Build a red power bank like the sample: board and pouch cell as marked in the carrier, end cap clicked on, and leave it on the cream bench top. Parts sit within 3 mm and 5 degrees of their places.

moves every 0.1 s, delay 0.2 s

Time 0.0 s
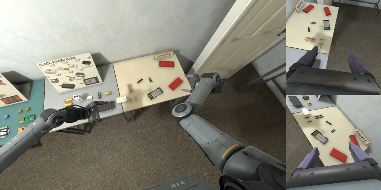C569 R574691350438565544521459589094e548632277 L445685295565571528532509406094e375600214

hold
L508500496499498500500
L521500489499495501500
L534501482498492502500
L541502478497490502500
L545502476496489502500
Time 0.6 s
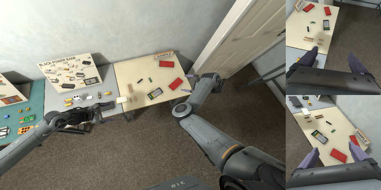C569 R574691350438565544521459589094e548632277 L451685292562572531536508407094e375601212

L546501475496489502500
L547501475497489502500
L546501475497489502500
L546501475497489502500
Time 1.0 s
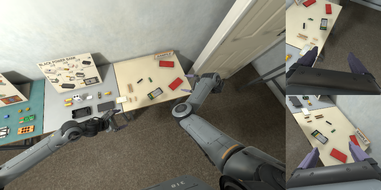C569 R574691350438565544521459589094e548632277 L471685282554576536551505414094e377607211

L546501475497489502500
L546502475496490502500
L546502474496490502500
L545502475497489502500
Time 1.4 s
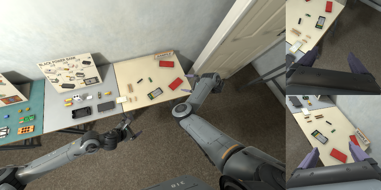C569 R574691350438565544521459589094e548632277 L492686271546579541565502424094e386618214

L545502474497489502500
L545501475497489502500
L546501475497489502500
L545502475497489502500
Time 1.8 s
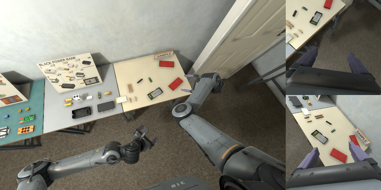C569 R574691350438565544521459589094e548632277 L512687260537582543576500435094e401632217

L544501476497489503500
L538501479497491502500
L530501483497493501500
L517501489498496501500
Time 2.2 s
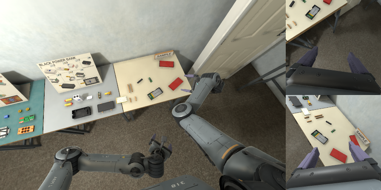C569 R574691350438565544521459589094e548632277 L532687249527585545586500449094e424639229

L507500495
hold
hold
hold
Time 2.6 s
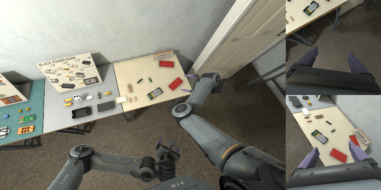C569 R574691350438565544521459589094e548632277 L538688245523587544588500453094e435641231

hold
R500500501501499499500
R499499502501497497500
R498498502502495495500
R498498503504493494500
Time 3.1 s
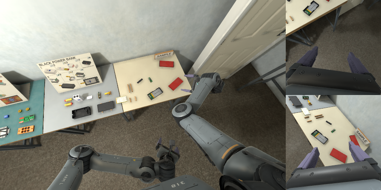C569 R574691350438565544520459589094e548632277 L538688245523587544588500453094e435641231

R498498504505491493500
R497497505505489491500e501501499
R495496506506487489500e501501499
R494496507507486487500e500502498
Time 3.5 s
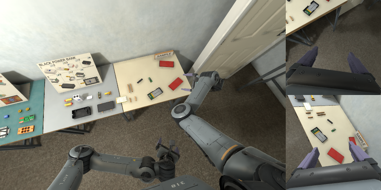C569 R573690351440568541507453588094e548632276 L538688245523587544588500453094e435641231

R493495508508483486500e499502498
R492494509509481485500e499502497 L500499500
R490493510509479483500e498502497
R488493510510477482500e498502496
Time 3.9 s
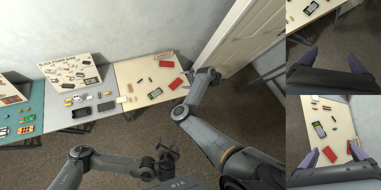C569 R571688354445575536478445581094e548633275 L538688245523587544588500453094e435641231

R486493510511474482500e498502496
R483493510511472481500e497503495
R480492510511470480500e497503495
R478492510512468480500e498503495
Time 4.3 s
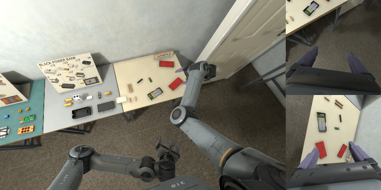C569 R566685359454584530438446557094e547634274 L538687245523587544588500453094e435641231

R477492510512466479500e499504495
R477491510511465478500e502504495
R479491510510463478500e506504495
R483493510509460477500e510505497
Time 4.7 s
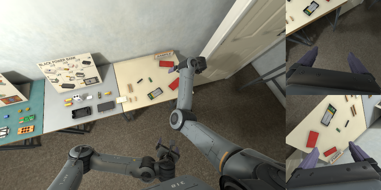C569 R556681363468591527407465509094e546635271 L538687245523587544588500453094e435641231

R488497508508459476500e516506498
R493501505505458475500e521506499
R499507501501457474500
R506513496497456472500
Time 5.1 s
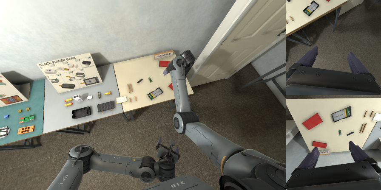C569 R549679367486595526413501450094e551638270 L538688246523587544588500453094e435641231

R513520490493456470500
R519526485490457470500
R526530484489457469500
R529531489491457468500
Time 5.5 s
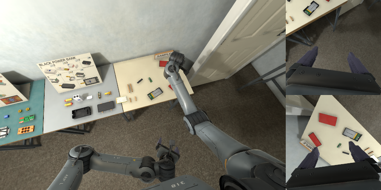C569 R551684365512597521470524408094e565639271 L538688245524587544588500453094e435641231

R523527502500456470500
R503518518511458479500
R479508525518464492500e526499491
R459498525520469503500e520499492
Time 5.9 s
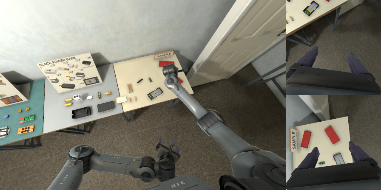C569 R562697362542585531543511411094e582639268 L538687246524587544588500453094e435641231

R447492520520471510500e516500493
R436488511518471514500e512500494
R426485501515470516500e510499496
R417483488511468518500e507499498
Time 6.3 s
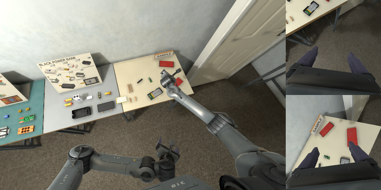C569 R548698372519570569580530448094e592639265 L538687246524587544588500453094e435641231

R410482472506465519500e506498499
R404482454502462519500e503497502
R405481437498460518500e500497506
R414481425495460514500e498496509
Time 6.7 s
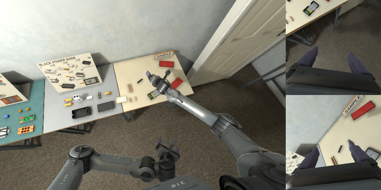C569 R513693366467557575584554496094e595638264 L538687245524587544588500453094e435641231

R427481417494461508500
R438482412496462503500
R449485410500462497500
R462489411506462491500
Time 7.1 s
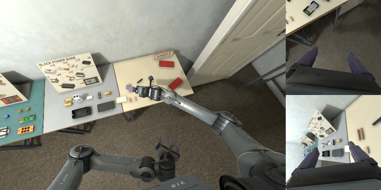C569 R477686333422550538563569536094e594636267 L538687245523587544588500453094e435641231

R476493422512464488500
R487497436515468487500e483486525
R495500451518472488500e483485524
R501501463519476489500e485486520
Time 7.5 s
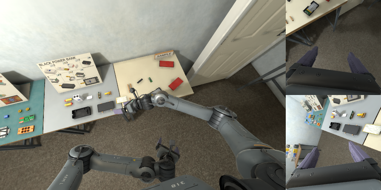C569 R462683295420560497541558571094e589633275 L538687245523587544588500453094e435641231

R504502470518478490500e486488516
R507503476516480491500e487489514
R509504482515483492500e490489513
R510503486513485493500
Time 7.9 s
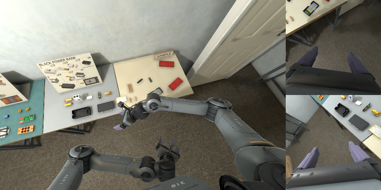C569 R462685277435575488517529594094e583627284 L538687245523587544588500453094e435641231

R509503489511487494500
R508503493510489496500
R507503495507492497500
R506501497505494497500
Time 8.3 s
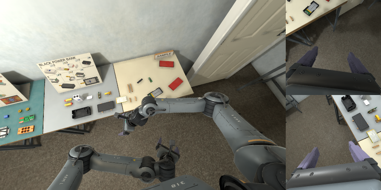C569 R467687270446584491496508600094e579623288 L538687245523587544588500453094e435641231

R503500498503496498500e497495505
hold
hold
hold
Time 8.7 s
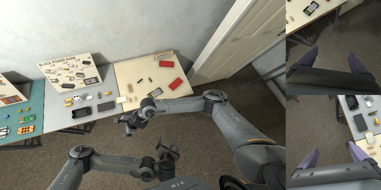C569 R469688269450587493486500599094e577622290 L538687245523587544588500453094e435641231

B504499501
B511496502
R500500502 L500500502 B521492503
B531489505
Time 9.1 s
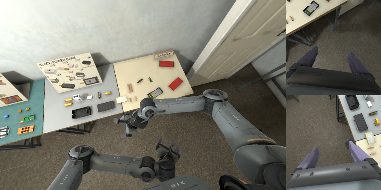C569 R469687268451587493486500599094e577621290 L538687245523587544588500453094e435641231

B539486507
B546484508
B553482509
B558480510
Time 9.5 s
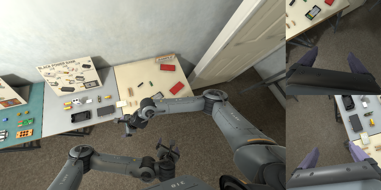C569 R469688269450587493486500599094e577621290 L538687245523587544588500453094e435641231

B561479511
B563479511
B563478511
B562478511
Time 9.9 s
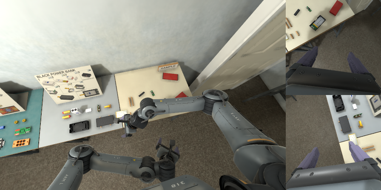C569 R469688269451587493486500599094e577621290 L538687246523587544588500453094e435641231

B560479510
B557481510
B551483509
B544485508
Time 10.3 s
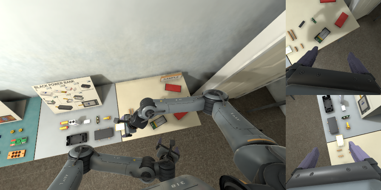C569 R469688269451587493486500599094e577621290 L538687246524587544588500453094e435641231

B537487506
B529490505
B520493503
B510496502
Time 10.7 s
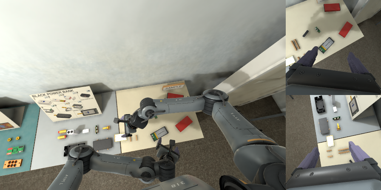C569 R469688269451587493486500599094e577621290 L538687246523587544588500453094e435641231

hold
hold
hold
hold
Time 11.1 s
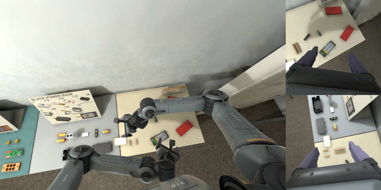C569 R469688269451587493486500599094e577621290 L538687246524587544588500453094e435641231

hold
hold
R500502500 L500502500
R500507500e500507500 L500507500e500507500
R500515500e500516500 L500515500e500516500
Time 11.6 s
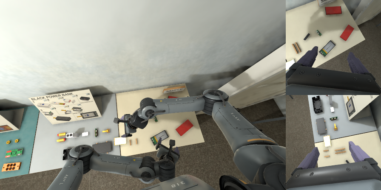C569 R469688269451587493486500599094e577621290 L538687246523587544588500453094e435641231

R500522500e500521500 L500522500e500521500
R500526500e500522499 L500526500e500521500
R500525500e500522499 L500525500e500520501
R500521499e500521499 L500521499e500520501
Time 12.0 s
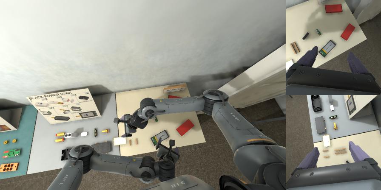C569 R469688269451587493486500599094e577622290 L538688246523587544588500453094e435641231

R500519500e500520500 L500519500e500520500
R500519500e500520500 L500519500e500521499
R500519500e500520500 L499520500e500521499
R500519500e500520500 L499520500e500520500
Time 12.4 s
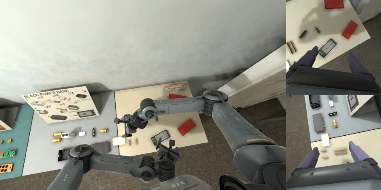C569 R469689269451587493486500599094e577622289 L538689246524587544588500453094e435641231

R500518500e500519501 L500518500e500520500
R500512500e500516502 L500512501e500519500
R500505500
hold
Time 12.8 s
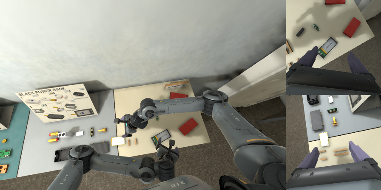C569 R469689269451587493486500599094e577622289 L538689246523587544588500453094e435641231

hold
hold
hold
R511506505500499500472 L487505500500504500496
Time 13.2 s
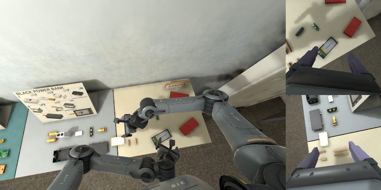C569 R469688269451587493486500599094e577621290 L538687246523587544588500453094e435641231

R523512510500497500500 L473511501500509500500
R532516514500496500500 L461515502500512500500
R537519516500496500500 L455517502500514500500e444489477
R540521517500496500500 L452518502500515500500e445484477
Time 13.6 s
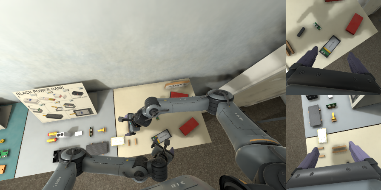C569 R476691272451587491483500599093e582621290 L530690246527587542584500445094e428641228

R541521517500496500500 L452518503500515500500
R541520518500496500500 L452518502500515500500
R541521518500495500500 L451519502500516500500
R541521518500495500500 L451519502499516501500
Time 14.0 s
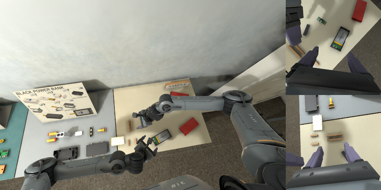C569 R493700279452587488477500597066e597617287 L509698247536587535569500428090e404634219

R541521518500496500500 L451519502499515501500
R541520518500496500500 L452518502500515500500
R540521517500495500500 L452518502500515500500
R539520516500496500500 L452518502500515500500
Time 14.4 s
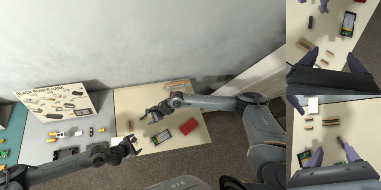C569 R511709287452587485470500595066e608614284 L488706247542587525550500414090e388620214

R537519516500496500500 L452518502500515500500
R530515513500497500500 L453518501500515500500
R522511510500498500500 L455517501500514500500
R512506505 L462514501499511500500
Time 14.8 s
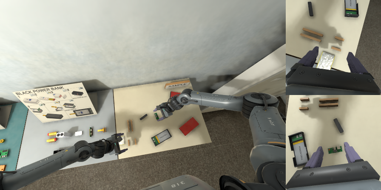C569 R528717295453587482464500593066e614611282 L467714248547587515529500404090e379610210

L473510501499508501500
L485505501500505501500
hold
L500501500
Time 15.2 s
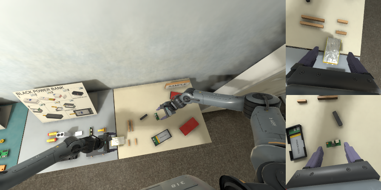C569 R532719297453586481463500593066e615611282 L452719248548588507514500401090e376606209

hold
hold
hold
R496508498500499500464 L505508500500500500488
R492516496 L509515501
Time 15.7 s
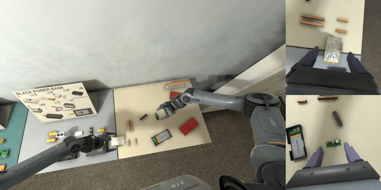C569 R532719297453587481463500593066e615611282 L451720248548588507513500401090e376606209

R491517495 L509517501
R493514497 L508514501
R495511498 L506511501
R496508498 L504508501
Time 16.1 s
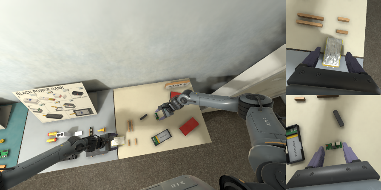C569 R529724295454586481462500592051e611614282 L454725248548588506513500401078e379610212

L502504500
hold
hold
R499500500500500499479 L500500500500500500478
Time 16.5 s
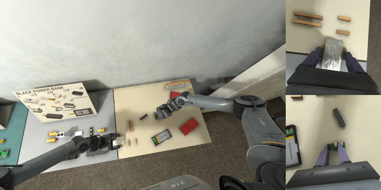C569 R528728294454587481462500592030e608616282 L456728249548588506513500401078e381612213

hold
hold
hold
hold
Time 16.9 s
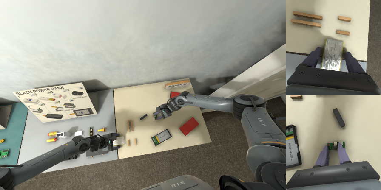C569 R527728294454587481462500592030e608616282 L456728249548588506513500401078e381612213

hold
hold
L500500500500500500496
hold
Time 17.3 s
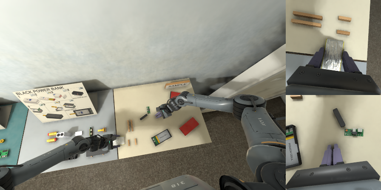C569 R527728294454587481462500592008e608616282 L456728249548588506513500401058e381612213

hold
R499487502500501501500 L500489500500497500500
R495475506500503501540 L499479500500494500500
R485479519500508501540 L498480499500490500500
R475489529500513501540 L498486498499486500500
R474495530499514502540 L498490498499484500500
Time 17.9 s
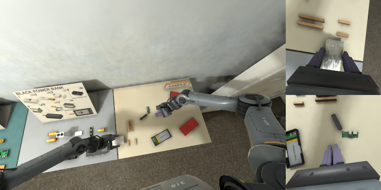C569 R526721297453587483465500594008e610614282 L456723249547588510520500402058e379610211

R481498524499511501540 L498493499500485501500
R491499513500506500532 L499495498500488501500
R497500504 L499496498500491500500
L499498499500495500500
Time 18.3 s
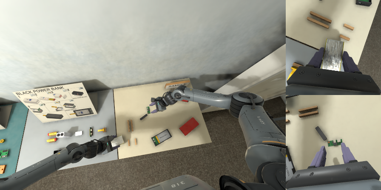C569 R516719308449586491483501598056e605616284 L455719248543588519541500409058e376608204

R500500500 L500499500500498500500
hold
hold
R495508499500501501464
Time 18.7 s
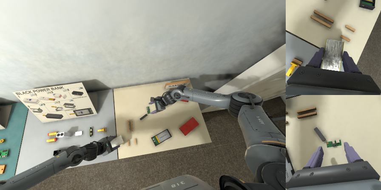C569 R516719308449586491483500599066e605616285 L455718248542588522547500412058e376608202

R491515499
R490516498
R491514499
R494511499
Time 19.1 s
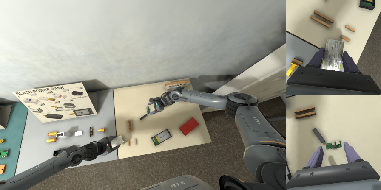C569 R513723308448585491484500599065e602618284 L455718247542588522547500412058e376608202

R496508499
R498504500
R499501500
hold
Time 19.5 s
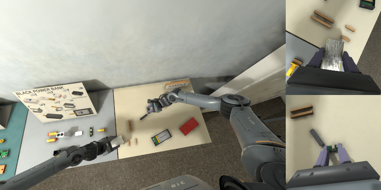C569 R511728308448585491484500599030e598621284 L455718248542588522547500412058e376608202

R500500500500500500480
hold
hold
hold
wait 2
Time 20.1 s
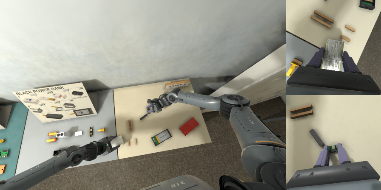C569 R511728308448585492484500599022e597621284 L455718248542588522547500412058e376608202

hold
R500500500500500500496
R500500500500500500504
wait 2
R500487499
R501475497500499500500
R505475487500497500500
R509483472500495500500
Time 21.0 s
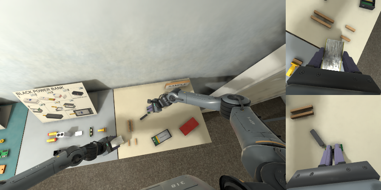C569 R511726307448585491484500599013e599620284 L455718247542588522547500412058e376608202

R512493459500494500500
R514500453500492501500
R515503451499491501500
R515503451499492500500
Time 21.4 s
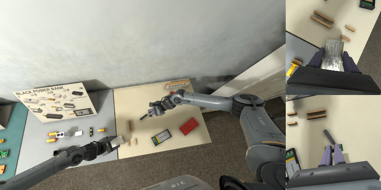C569 R514718297449585489478500597013e608616282 L455718248542588522547500412058e376608202

R514503451500492500500
R514503451500492501500
R515503452500492501500
R514502456500492500500
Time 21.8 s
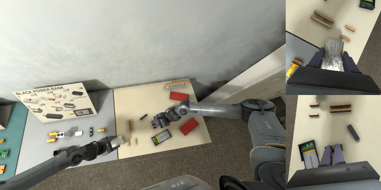C569 R521719275451585482465500594013e616616277 L455718248542588522547500412058e376608202

R511502464499493500500
R508502474499495500500
R505501486
hold
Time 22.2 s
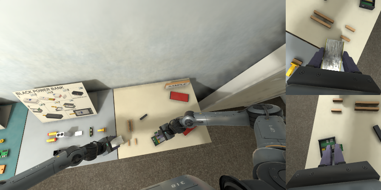C569 R527720256452585476455500589013e620616272 L455718247542588522547500412058e376608202

hold
hold
R494502497498500500500
R489504494497500499500
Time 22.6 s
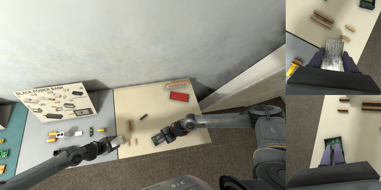C569 R528720252453585475453500588013e621616271 L455718248542588522547500412058e376608202

R488505493496500498500
R490504494496500498500
R495504497
R498504499
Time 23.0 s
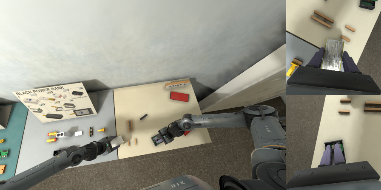C569 R525722250454584471453505588013e618619272 L455718248542588522547500412058e376608202

R500504500
R500504500
R499502501
R499501501501500500500
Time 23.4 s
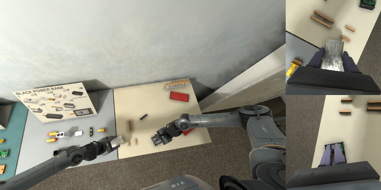C569 R523724249455584470453507588013e615620272 L455718248542588522547500412058e376608202

R499501501504500502500
R500502499506500503500
R500501498504501502500
R498500499
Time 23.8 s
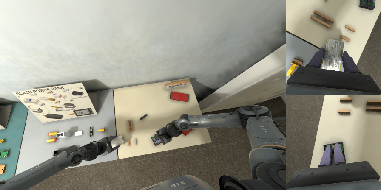C569 R523725250454584472453504588013e616621272 L455718248542588522547500412058e376608202

R497501500
R498502500
R499503499
R500504499
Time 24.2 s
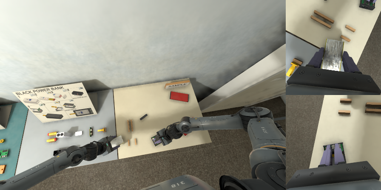C569 R522725249452584475454500589013e616621270 L455718248542588522547500412058e376608202

R500504499
R500504500
hold
hold
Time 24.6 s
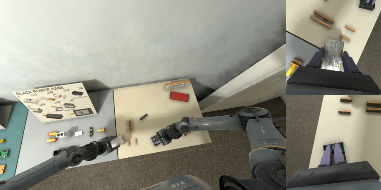C569 R522727249452584475454500589013e616622270 L455718248542588522547500412058e376608202

R500501500500500500513 L499500500
L499500500501500500500
hold
hold
hold
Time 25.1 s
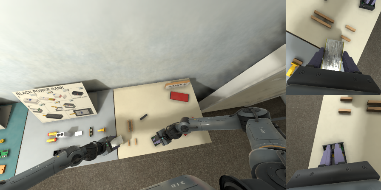C569 R522727249452584475454500589013e615622270 L455718248542588522547500412058e376608202

R499498500
R499488502
R499477506501499500540
R498479521501496499540
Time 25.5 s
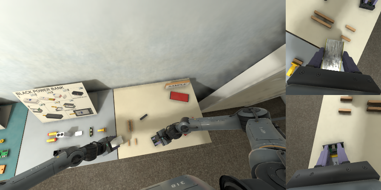C569 R522727249452584475454500589026e615622270 L455718248542588523547500412058e376608202

R496487536501494498540
R493493545502492497539
R494496544501492497500
R495497536501494498500
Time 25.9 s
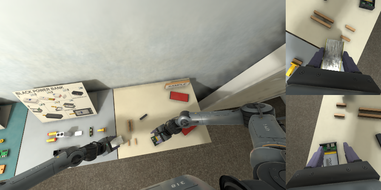C569 R521719258455585474449499586069e615618275 L455718247542588523547500412058e376608202

R497498527501496498500
R499499514501497499500
hold
R500501500500500500500
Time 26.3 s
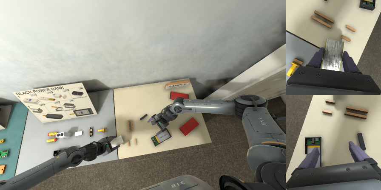C569 R519717274460587472441500581094e608616283 L455718248542588523547500412058e376608202

hold
hold
B498494500
B496484500
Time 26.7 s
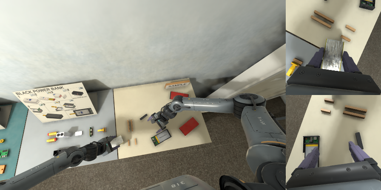C569 R519718275461587471441500580094e607615283 L455718248542588523547500412058e376608202

B495472500
B493461500
B491452500
B489446500
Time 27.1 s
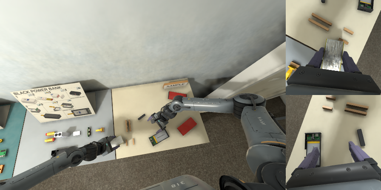C569 R518718274461587471441500580094e608615283 L454718247542588523547500412058e376608202

B488441500
B488437500
B488436500
B488438500
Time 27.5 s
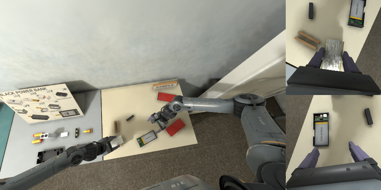C569 R519718275461587472441500580094e607615283 L455718247542588523547500412058e376608202

B488442500
B489447500
B491455500
B493464500
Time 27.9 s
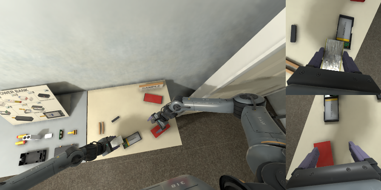C569 R519718275461587472441500580094e607615283 L455718248542588523547500412058e376608202

B495474500
B497485500
hold
hold
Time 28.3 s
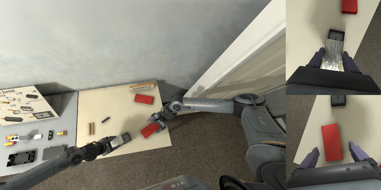C569 R519717275461587472441499580094e607615283 L455718248542588523547500412058e376608202

L506505504498500499500 B500500500
L517510508496500498500
L522511510496501497500
L516509508496501498500
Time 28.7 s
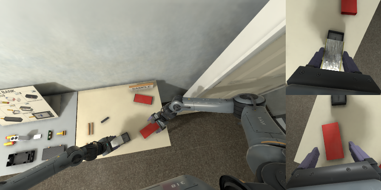C569 R518718275460587471441499580094e608615283 L456719248542588521547499412058e377609203

L507507504
L502505501
L500505499
L500504500
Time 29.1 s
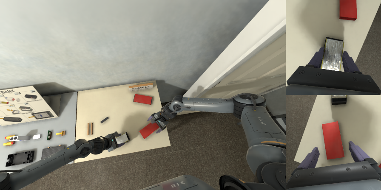C569 R519718275461587472441499580094e607615283 L463723252545588517546493412058e381614209

L500502501
L499501501501500500500
L499501501504500501500
L499501500506500503500
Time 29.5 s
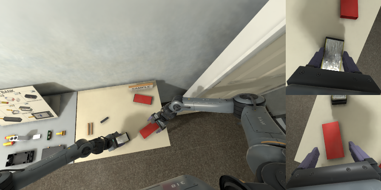C569 R519718275461587472441499580094e607615283 L463725252545588517546493412058e382615210

L502500500
L503500501
L502501502
L501502501
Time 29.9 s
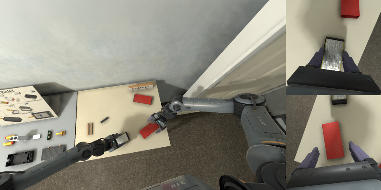C569 R519718275461587471441500580094e607615283 L463726252542588522546499411058e382615208

L501502500
L501503500
L500504500
L499504500
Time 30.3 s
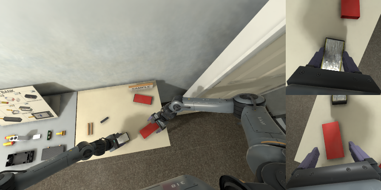C569 R519718275461587472441499580094e607615283 L463726252542588522546499411058e383616209

hold
hold
hold
R499504500 L500501500500500500520
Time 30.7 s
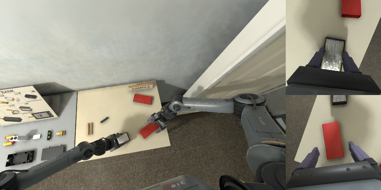C569 R519718275461587472441499580094e607615283 L463728252542588522546500411058e383617209

R498507499
R499505499
R500502500
L501500500
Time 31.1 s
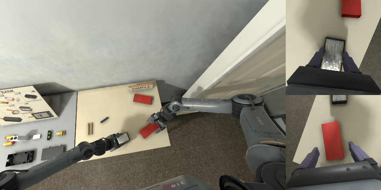C569 R518719274461587471441499580094e607616283 L463728252542588522546500411065e383617209

L499500499
L491500495
L482500491
L478500490
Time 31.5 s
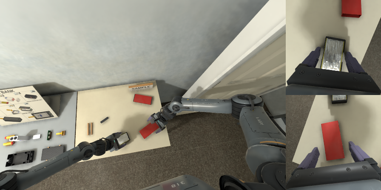C569 R518720275461587472441499580094e606617283 L463728252542588522546500411078e383617209

L480500491
L488500494
L496500498500500501500
hold
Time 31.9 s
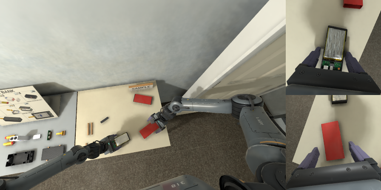C569 R518720275461587472441499580094e606617283 L454728248542588522546500411078e380613204

L501500501500500500480
hold
hold
hold
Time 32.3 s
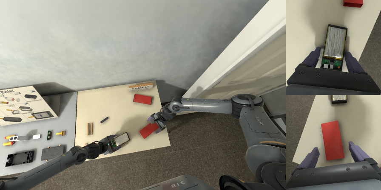C569 R518720275461587472441499580094e606617283 L454728248542588522546500411078e379613204

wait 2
L500500500500499500493
L500500500500499500504
L500500500500500500500
hold
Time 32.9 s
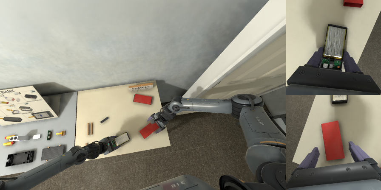C569 R518720275461587472441499580094e606617283 L454728248542588522547500412063e379613204

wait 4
L500499500
L500498500
hold
hold
hold
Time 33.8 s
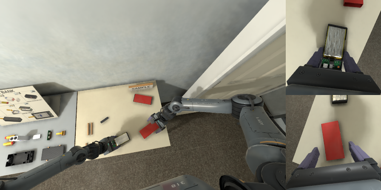C569 R518720275461587472441499580094e606617283 L454728248542588522547500412063e379613204

R497508497499500500492
R494515495
R493517494
R494514496
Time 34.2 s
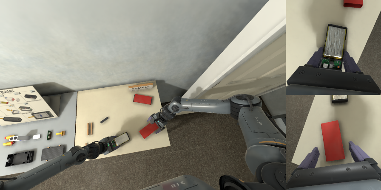C569 R517722274461587471441500580094e605617283 L454728248542588522547500412063e379613204

R495511497
R497508497
R498504498
hold
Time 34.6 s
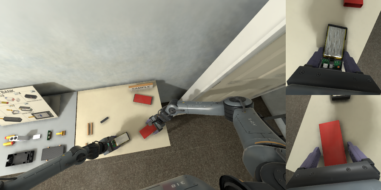C569 R515728272461587471441500580086e601621282 L454728248542588522547500412063e379613204

hold
R500500500500500500474
R500500500
hold
hold
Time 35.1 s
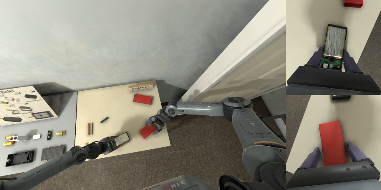C569 R515728272461587471441500580086e601622282 L454728248542588522547500412063e379613204

hold
hold
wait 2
R500488500500500500490
R497477500
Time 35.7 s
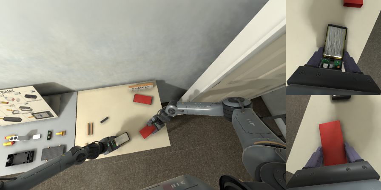C569 R515728272461587471441500580068e601622282 L454728248542588522547500412063e379613204

R487477499500503500500
R475485497500505500500
R464496495500507500500
R460504494500508500500
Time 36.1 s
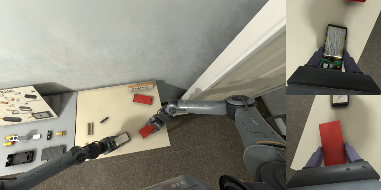C569 R513721271460587472442500582068e602620283 L454728248542588522547500412063e379613203

R466507495500507500500
R476505497500505500500
R488502499500503500500
hold
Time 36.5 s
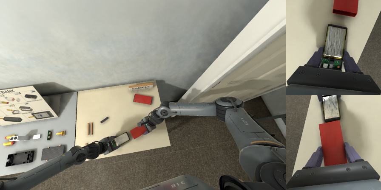C569 R497721269458587476451500587067e593625283 L454728248542588522547500412063e379613204

hold
hold
R500506499500500501500
R500513499
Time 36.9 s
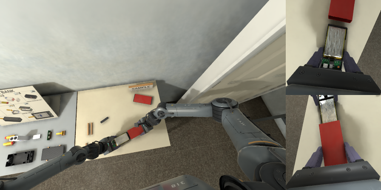C569 R494722269457587477453500588067e590626282 L454728248542588522547500412063e379613204

R500515499
R499512500
R499507500
hold
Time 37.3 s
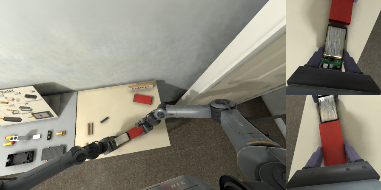C569 R494727268456587477453500588067e589628281 L454728248542588522547500412063e379613204

R501500500
hold
hold
hold
L503499501
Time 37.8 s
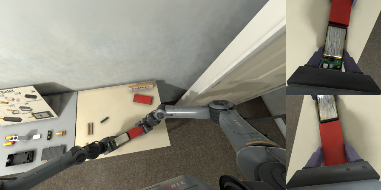C569 R494728268456587477453500588067e588628281 L454728248542588522547500412063e379613204

L505499502500499500500
L506499502
L506499502
L507499503
L508500504
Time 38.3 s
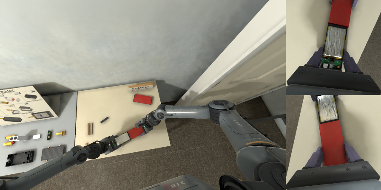C569 R494728268456587477453500588067e588628281 L456727248541588522547500412063e380613204

L505500503
hold
L500499500501500499500
hold
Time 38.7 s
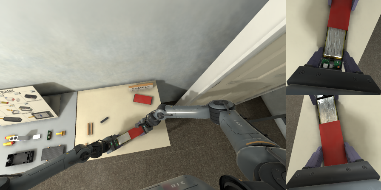C569 R494728268456587477453500588067e588628281 L458728250541588522547500412063e381615206

hold
L505500503
L510500506
L512500507
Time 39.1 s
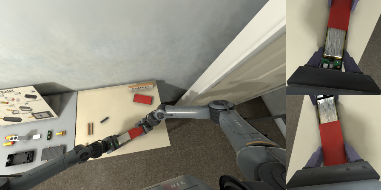C569 R494728268456587477453500588067e588628281 L458727250542588523547500412063e381615205

L510500506500500499514
L506500504
hold
hold
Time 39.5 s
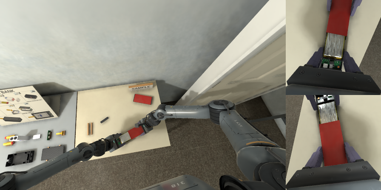C569 R494728268456587477453500588067e588628281 L463728252542588522547500412063e383617208

L499498499
L496489497499500502500
L489481494498500504467
L476488487496500509500
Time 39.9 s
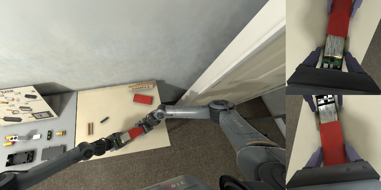C569 R494728268456587477453500588067e588628281 L463727252543588523547500412077e383617208

L466500482493500513500
L470507484494500511500
R497500499 L480510490496501508500
R487500493 L490513494
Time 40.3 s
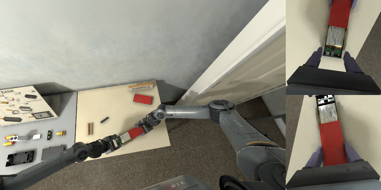C569 R494728268456587477453500588067e588628281 L454723247531594517547500412060e379611206

R475500487 L496514498
R467500483 L498509499
R466500482
R468500483 L500500500
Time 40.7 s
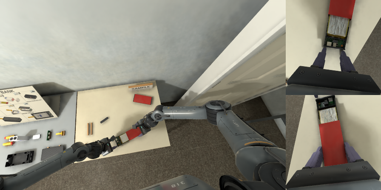C569 R489728266457587477453500588067e584630280 L449728244525596513547500412044e379612206

R472500485
R480500489
R488500493
R492500495
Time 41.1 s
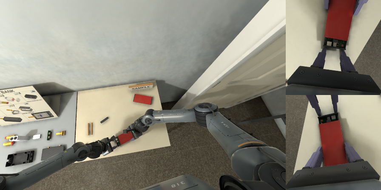C569 R475728259457587477453500588067e572634278 L448729244525596513547500411044e380613207

R493500496
R495500497
hold
hold
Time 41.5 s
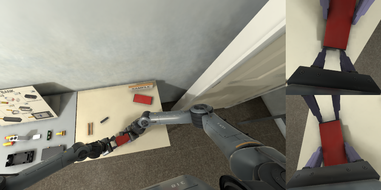C569 R471728256457587477453500588067e569635277 L448729244525596513547500412044e380613207

R499500500500500500515
hold
hold
hold
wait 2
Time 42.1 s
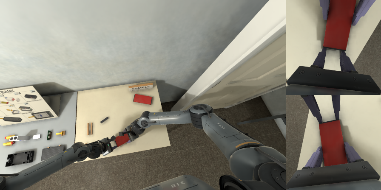C569 R470728256457587477453500588070e568635277 L448729244525596513547500412044e380613206

hold
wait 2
L502487499500500501500e496493502
R501498501 L505475496499500502500
R506488504500501501500 L515478487498500504500
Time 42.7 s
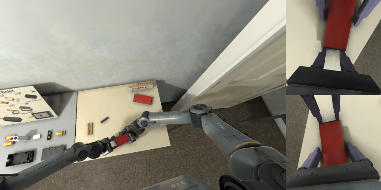C569 R470728256457587477453500588082e568635277 L448729244525596513547500412044e380613207

R512480508500503501500 L527488476496500506500
R512482511500509500500 L537494470495500508500
R504488513500516500512 L538496468495500510500
R497493511500519501500 L536497466495500510500
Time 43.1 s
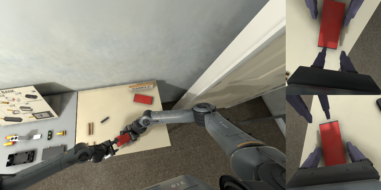C569 R473723258455587478455500589082e573633279 L455720239519598510547500412044e380612208

R496497509500519501500 L534497468495500509500
R496499510500519502500e509509486 L528498475496500507500
R496500511501519502500 L520499483497500506500
R496500510501519501500 L510499490
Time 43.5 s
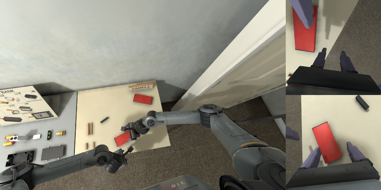C569 R473720263451586490480500598082e579634277 L471719225505600503547500412044e393625216

R495499510500518501500
R494498511500518501500
R496499510501519501500
R497500510501519501500
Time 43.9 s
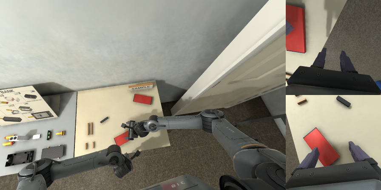C569 R471720267448585505508499600094e582638271 L477718220500600501547500412044e401632218

R497500509501519501500
R496499511501519502500
R497499510500518502500
R498499510500519501500
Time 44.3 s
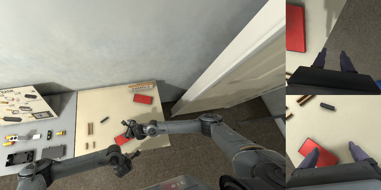C569 R469719272451585521537499593094e581641267 L476718220500600500547500412044e401632218

R497499510501519501500
R497499509501518501500
R498499510500518501500
R498499508500516501500
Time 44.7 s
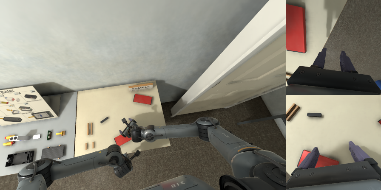C569 R468719276457584534562500579094e577643263 L476718220500600500547500412044e401632218

R499500506501512500500
R499499503501506500500
hold
hold
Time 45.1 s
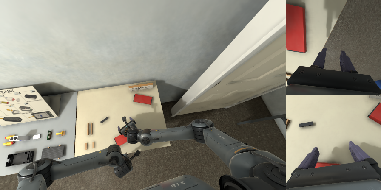C569 R467719280465583544578500562094e572644261 L476718220500600500547500412044e401632218

hold
B500501500
B503508500
B508521500
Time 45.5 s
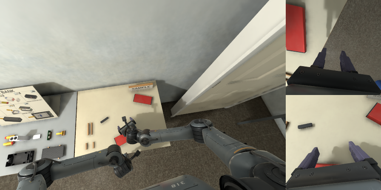C569 R467719280466583544579500561094e571644261 L476718220500600500547500412044e401632218

B514535500
L495500501 B519545500
R497500501 B521551499
B521552499
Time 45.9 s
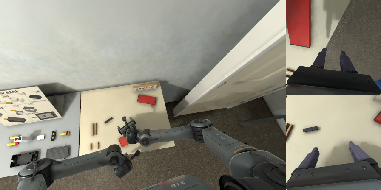C569 R468719280466583544579500561094e574644261 L477718220500600500547500412044e404632217

B519547500
B515538500
B510526500
B504511500
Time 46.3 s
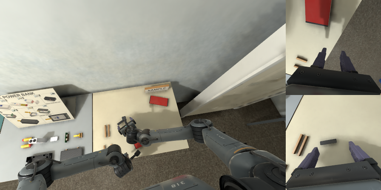C569 R467719280465583544579500561094e574644261 L476718220500600500547500412044e404632217

hold
hold
hold
hold
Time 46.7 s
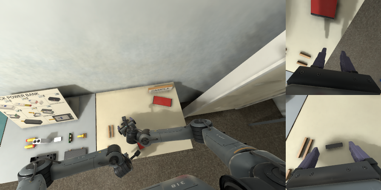C569 R468719280466583544579500561094e571644261 L477718220500600500547500412044e401632218

hold
hold
R496507504499500499492
R492514508498501499500
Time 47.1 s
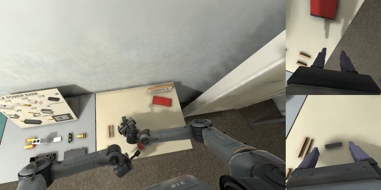C569 R467719280466583544579500561094e571644261 L477718220500600500547500412044e401632218

R491516508
R494514507
R497511506
R498507504
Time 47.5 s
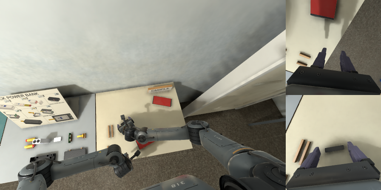C569 R464724283467584543580500560086e567645260 L476718220500600500547500412044e401632218

R499504502
hold
hold
R500500500500500500468
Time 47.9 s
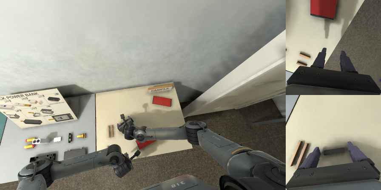C569 R464727285467584543580500561086e565645259 L477718220500600500547500412044e401632218

hold
hold
hold
hold
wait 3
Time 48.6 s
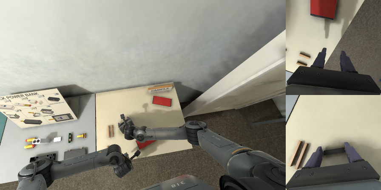C569 R463727285467584543580500561068e565645259 L477718220500600500547500412044e401632218

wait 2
R500485500500499500500
R500471500500497500500
R500465500500492499500
R498464499500486499500
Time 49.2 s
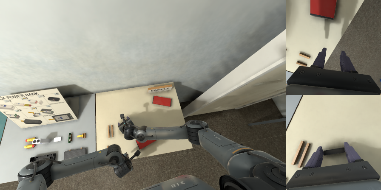C569 R463723284466584543579500561067e566645260 L476718220500600500547500412044e401632218

R497464499500482500500e519498503
R498466499500481500500
R500469498500481500500
R501470498499481500500
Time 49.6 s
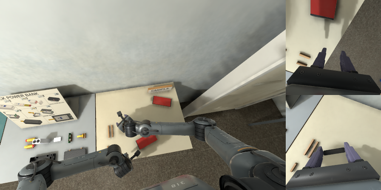C569 R463707284458584535564500577067e574643263 L477718220500600500547500412044e401632218

R505473498499481500500
R509477499500481500500
R513481500500481500500
R517484500499481500500 L502500502500500500540
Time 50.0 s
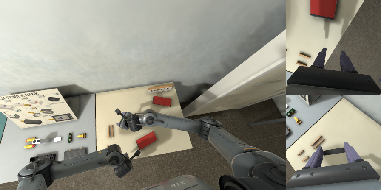C569 R464694283450584521539500592067e579643263 L476718220500600500547500412044e401632218

R522489501499481500500 L509502509500500500540
R527492501500481500500e518489510 L519503518500500500540
R532496502500481499500 L528504526500500500540
R534498502499481500500 L533506530500500500540
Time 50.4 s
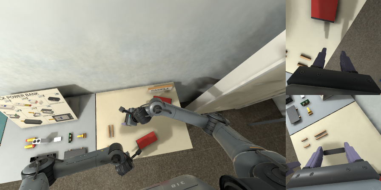C569 R473688283446584506511500599067e585639267 L479719223500600500547500412044e403633219

R535500503499481500500 L535506533500500500528
R536500503500481500500 L535505533
R536500503500481500500 L534506532
R535500502500482500500 L533506532
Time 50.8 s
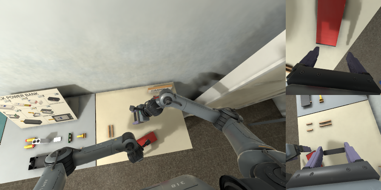C569 R488687285446584490482500598067e595633272 L493721236500600500547500412086e417637228

R532500502500484500500 L529505528500499500500
R527500502499486500500 L524506522
R515501501499492500500 L515508514
R504500500 L507511507
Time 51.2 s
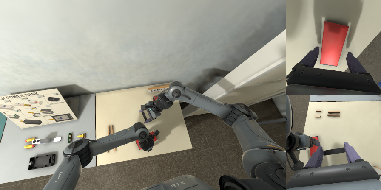C569 R502687286451584477457500590067e604627275 L507724249500600500547500412086e433638236

L501513502
L500513500
L500508500
L500502500
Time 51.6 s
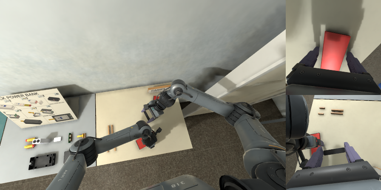C569 R505687286452584474453500588067e606625276 L510729252500600500547500412086e439637238

L500500500500500500472
hold
hold
hold
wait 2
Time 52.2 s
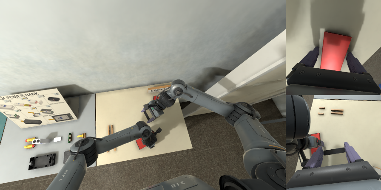C569 R505687286452584474453500588067e606625276 L510730252500600500547500412086e439638238

hold
hold
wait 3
L500495500503500494500
L499490500506500488500
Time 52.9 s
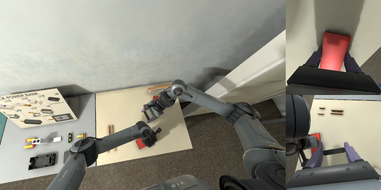C569 R505687286452584474453500588067e606625276 L510730252500600500547500412067e439638238

L497488499508500486500
L497486498508500484500
L498486498508500483500
L496486498509500483500
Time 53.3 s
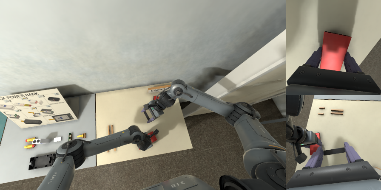C569 R505687286452584474453500588067e606625276 L509726252516598509547500412067e427636236

L495486497509500484500
L495487497509500484500
L495488497509500483500
L493489497509500483500
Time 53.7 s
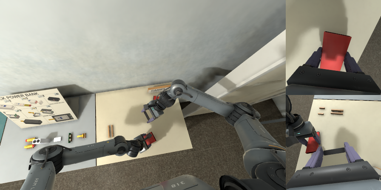C569 R505687286452584474453500588067e606625276 L508720251539590521547500412067e409630230

L492489497509500484500
L492490497508500484500
L492491496508500484500
L491491495509500484500
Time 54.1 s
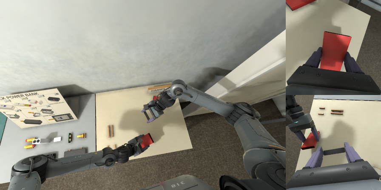C569 R505687286452584474453500588067e606625276 L505715249559574532547500412067e397627221

L490492495509500484500
L489493495509500484500
L490494495508500484500
L490494495508500484500
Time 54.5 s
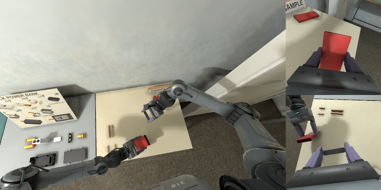C569 R505687286452584474453500588067e606625276 L501712247575553540547500412067e392626212

L489495494509500484500
L489496494509500484500
L489498494508500484500
L489499494508500484500
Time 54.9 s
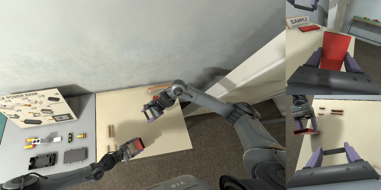C569 R505687286452584474453500588067e606625276 L496710245585528545547500412067e391628205

L491499494507500486500
L493500495506500490500
L496501497503500494500
L499501499501500498500
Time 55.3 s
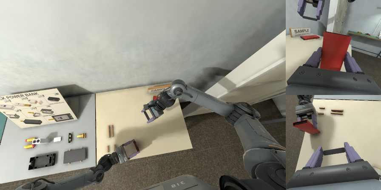C569 R505687286452584474453500588067e605625276 L491709242588504547547500412067e397634198

hold
hold
R498495491e501497502
R494490480e502494505
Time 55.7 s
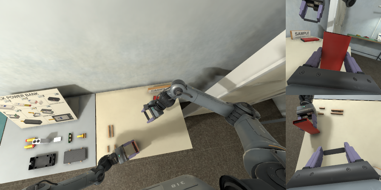C569 R505687286452584474453500588067e606625276 L490709242588499547547500412067e400636196

R490493468501499499500e501497503
R487498458
R485500452500500500500
R485500452
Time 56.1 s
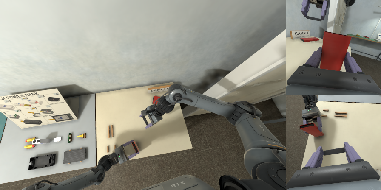C569 R502684275453584475453500588067e606623277 L491709242588500547547500412067e400636196

R485500453
R485500454
R488500460
R491501468
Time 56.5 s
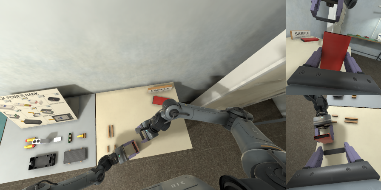C569 R495684254452584475453500588067e603629272 L491709242588499547547500412067e400636196

R494506481
R497510491
R500507497
hold
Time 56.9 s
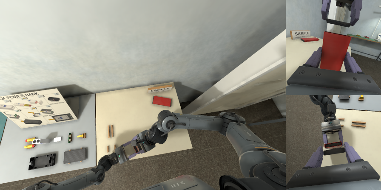C569 R491686243452584475453500588067e599635268 L491709242588499547547500412067e400636196

hold
hold
R491503496
R484505492
R486506493
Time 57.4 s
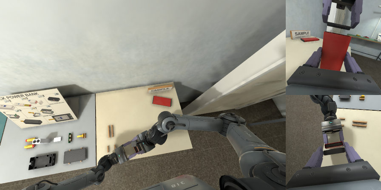C569 R492687242452584475453500588067e599635267 L491709242588499547547500412067e400636196

R494507497
R499506499
R500505500
R501506500 L500502500
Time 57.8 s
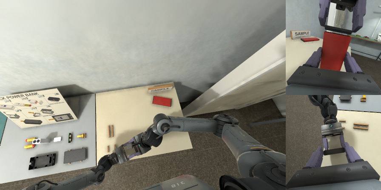C569 R486690240453584475453500588067e594638266 L491709242588499547547500412067e400636196

R501507500
R501508500
R502511501 L501502500
R502511501
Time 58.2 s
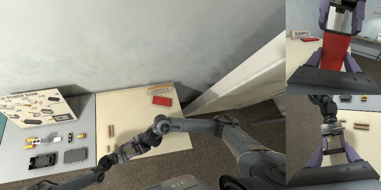C569 R486692240452584475453500588067e595638265 L490709242588499547547500412067e400636196

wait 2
R502508500
R502505500
R502502500
R502499501
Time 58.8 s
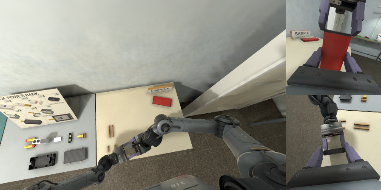C569 R486692240451583474453500588067e595638265 L491709242588499547547500412067e400636196

hold
R501498500
hold
hold
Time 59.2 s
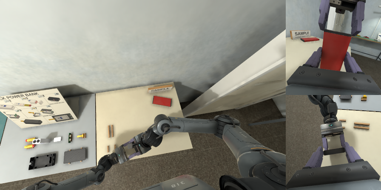C569 R487692240452584474453500588067e595638265 L491709242588500547547500412067e400636196

R501498501500500499517
hold
hold
hold
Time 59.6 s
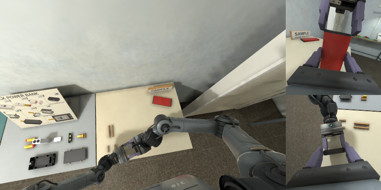C569 R487692240452584475453500588067e595638265 L491709242588499547547500412067e400636196

hold
hold
hold
hold
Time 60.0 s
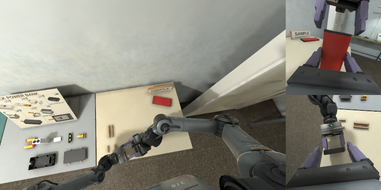C569 R487691240453584475453500588084e594638265 L491709242588499547547500412067e400636196

hold
L504501502497500507500
L508500505494500513500
L510500506492500515500
R501499500 L511501506492500515500
R504489502 L512502506492500516500
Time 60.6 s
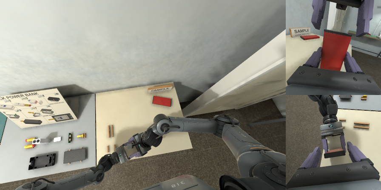C569 R487691240453584475453500588084e594638265 L493709243588510547547500412067e396633199

R511479506 L512503506492500516500
R525484514 L511504506492500515500
R540495520 L511505506492500515500
R548500524e549475494 L512506505491501515500
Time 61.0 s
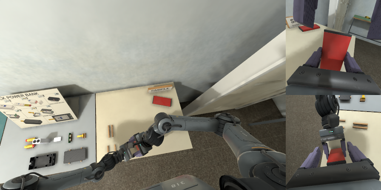C569 R489686241453584475453500588084e596636267 L497710246582536544548500412067e391627206

R549500525 L511506505491501516500
R547500524 L509507505492500516500
R547500525 L509508505492500516500
R546500524 L509509504492500515500
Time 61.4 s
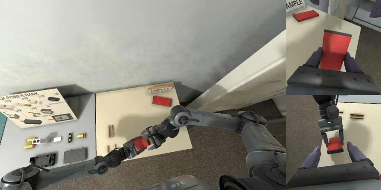C569 R508685251453584475453500588084e615625267 L502713248571560537547500412067e392626213

R544500523 L508509505492500515500
R536500519 L507510504491500516500
R527501514 L507511504491500516500
R514501507 L506511503492500516500
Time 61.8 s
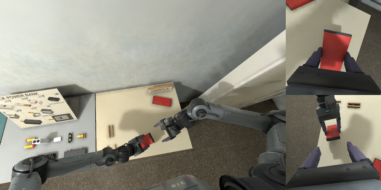C569 R528685262453585475453500588084e631610263 L506717250554579529547500412067e399628222

R504500502 L505511502492500516500
L504512502492500516500
L504513502492500516500
L503513501491500516500
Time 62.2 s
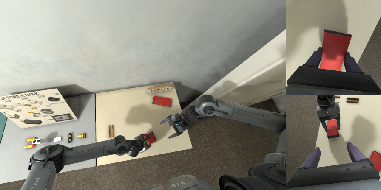C569 R535685266453584475453500588084e636604262 L508722251533593518547500412067e411631232

L502513501491500515500
L502511500492500514500
L501510499494500511519
L500506499497500506500
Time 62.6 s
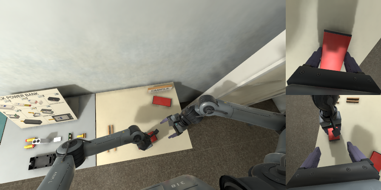C569 R535685266453585475453500588084e635604262 L509728252510599506547500412067e429636237

L499502499
hold
hold
hold
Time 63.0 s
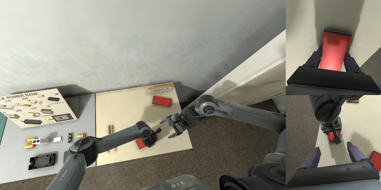C569 R535685266453585475453500588084e635604262 L510730252500600500547500412067e439637238

hold
hold
hold
L500488500
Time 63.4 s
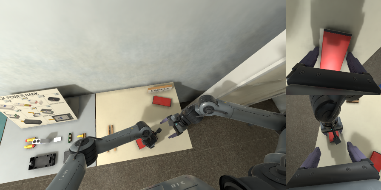C569 R535685266453584475453500588084e635604262 L510730252500600500547500412086e439637238

L499476500500500499500
L496470498502500496500
L492469496504500492500
L488469494506500488500
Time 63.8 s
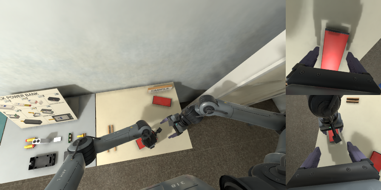C569 R535685266453585475453500588084e635604262 L510723252502600501547500412086e437637239

L486468493507500486500
L485467492508500485500
L486468492508500484500
L488472493507500486500
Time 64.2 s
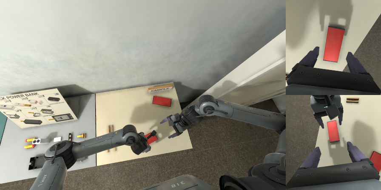C569 R535685266453584475453500588084e635604262 L504709249519598511547500412086e419633235

L490477495505500489500
L495487497503500494500
hold
hold
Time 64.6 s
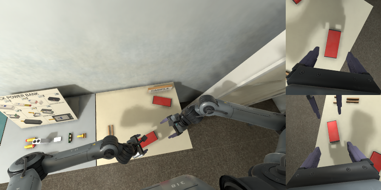C569 R535685266453584475453500588084e635604262 L499698246536591519547500412086e398626224

hold
L500500500
hold
hold
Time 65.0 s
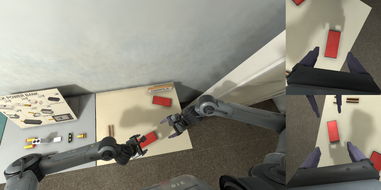C569 R535685266453584475453500588084e635604262 L499698246537591520547500412086e396625223

hold
hold
hold
hold
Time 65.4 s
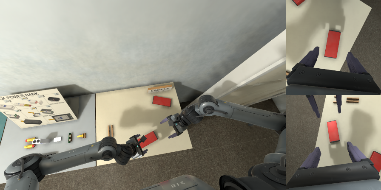C569 R535685266453584475453500588084e635604262 L499698246537591520547500412086e396625223

hold
hold
hold
hold
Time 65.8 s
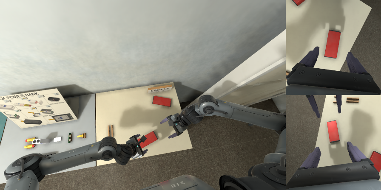C569 R535685266453584475453500588084e635604262 L499698246537591520547500412086e396625223

done
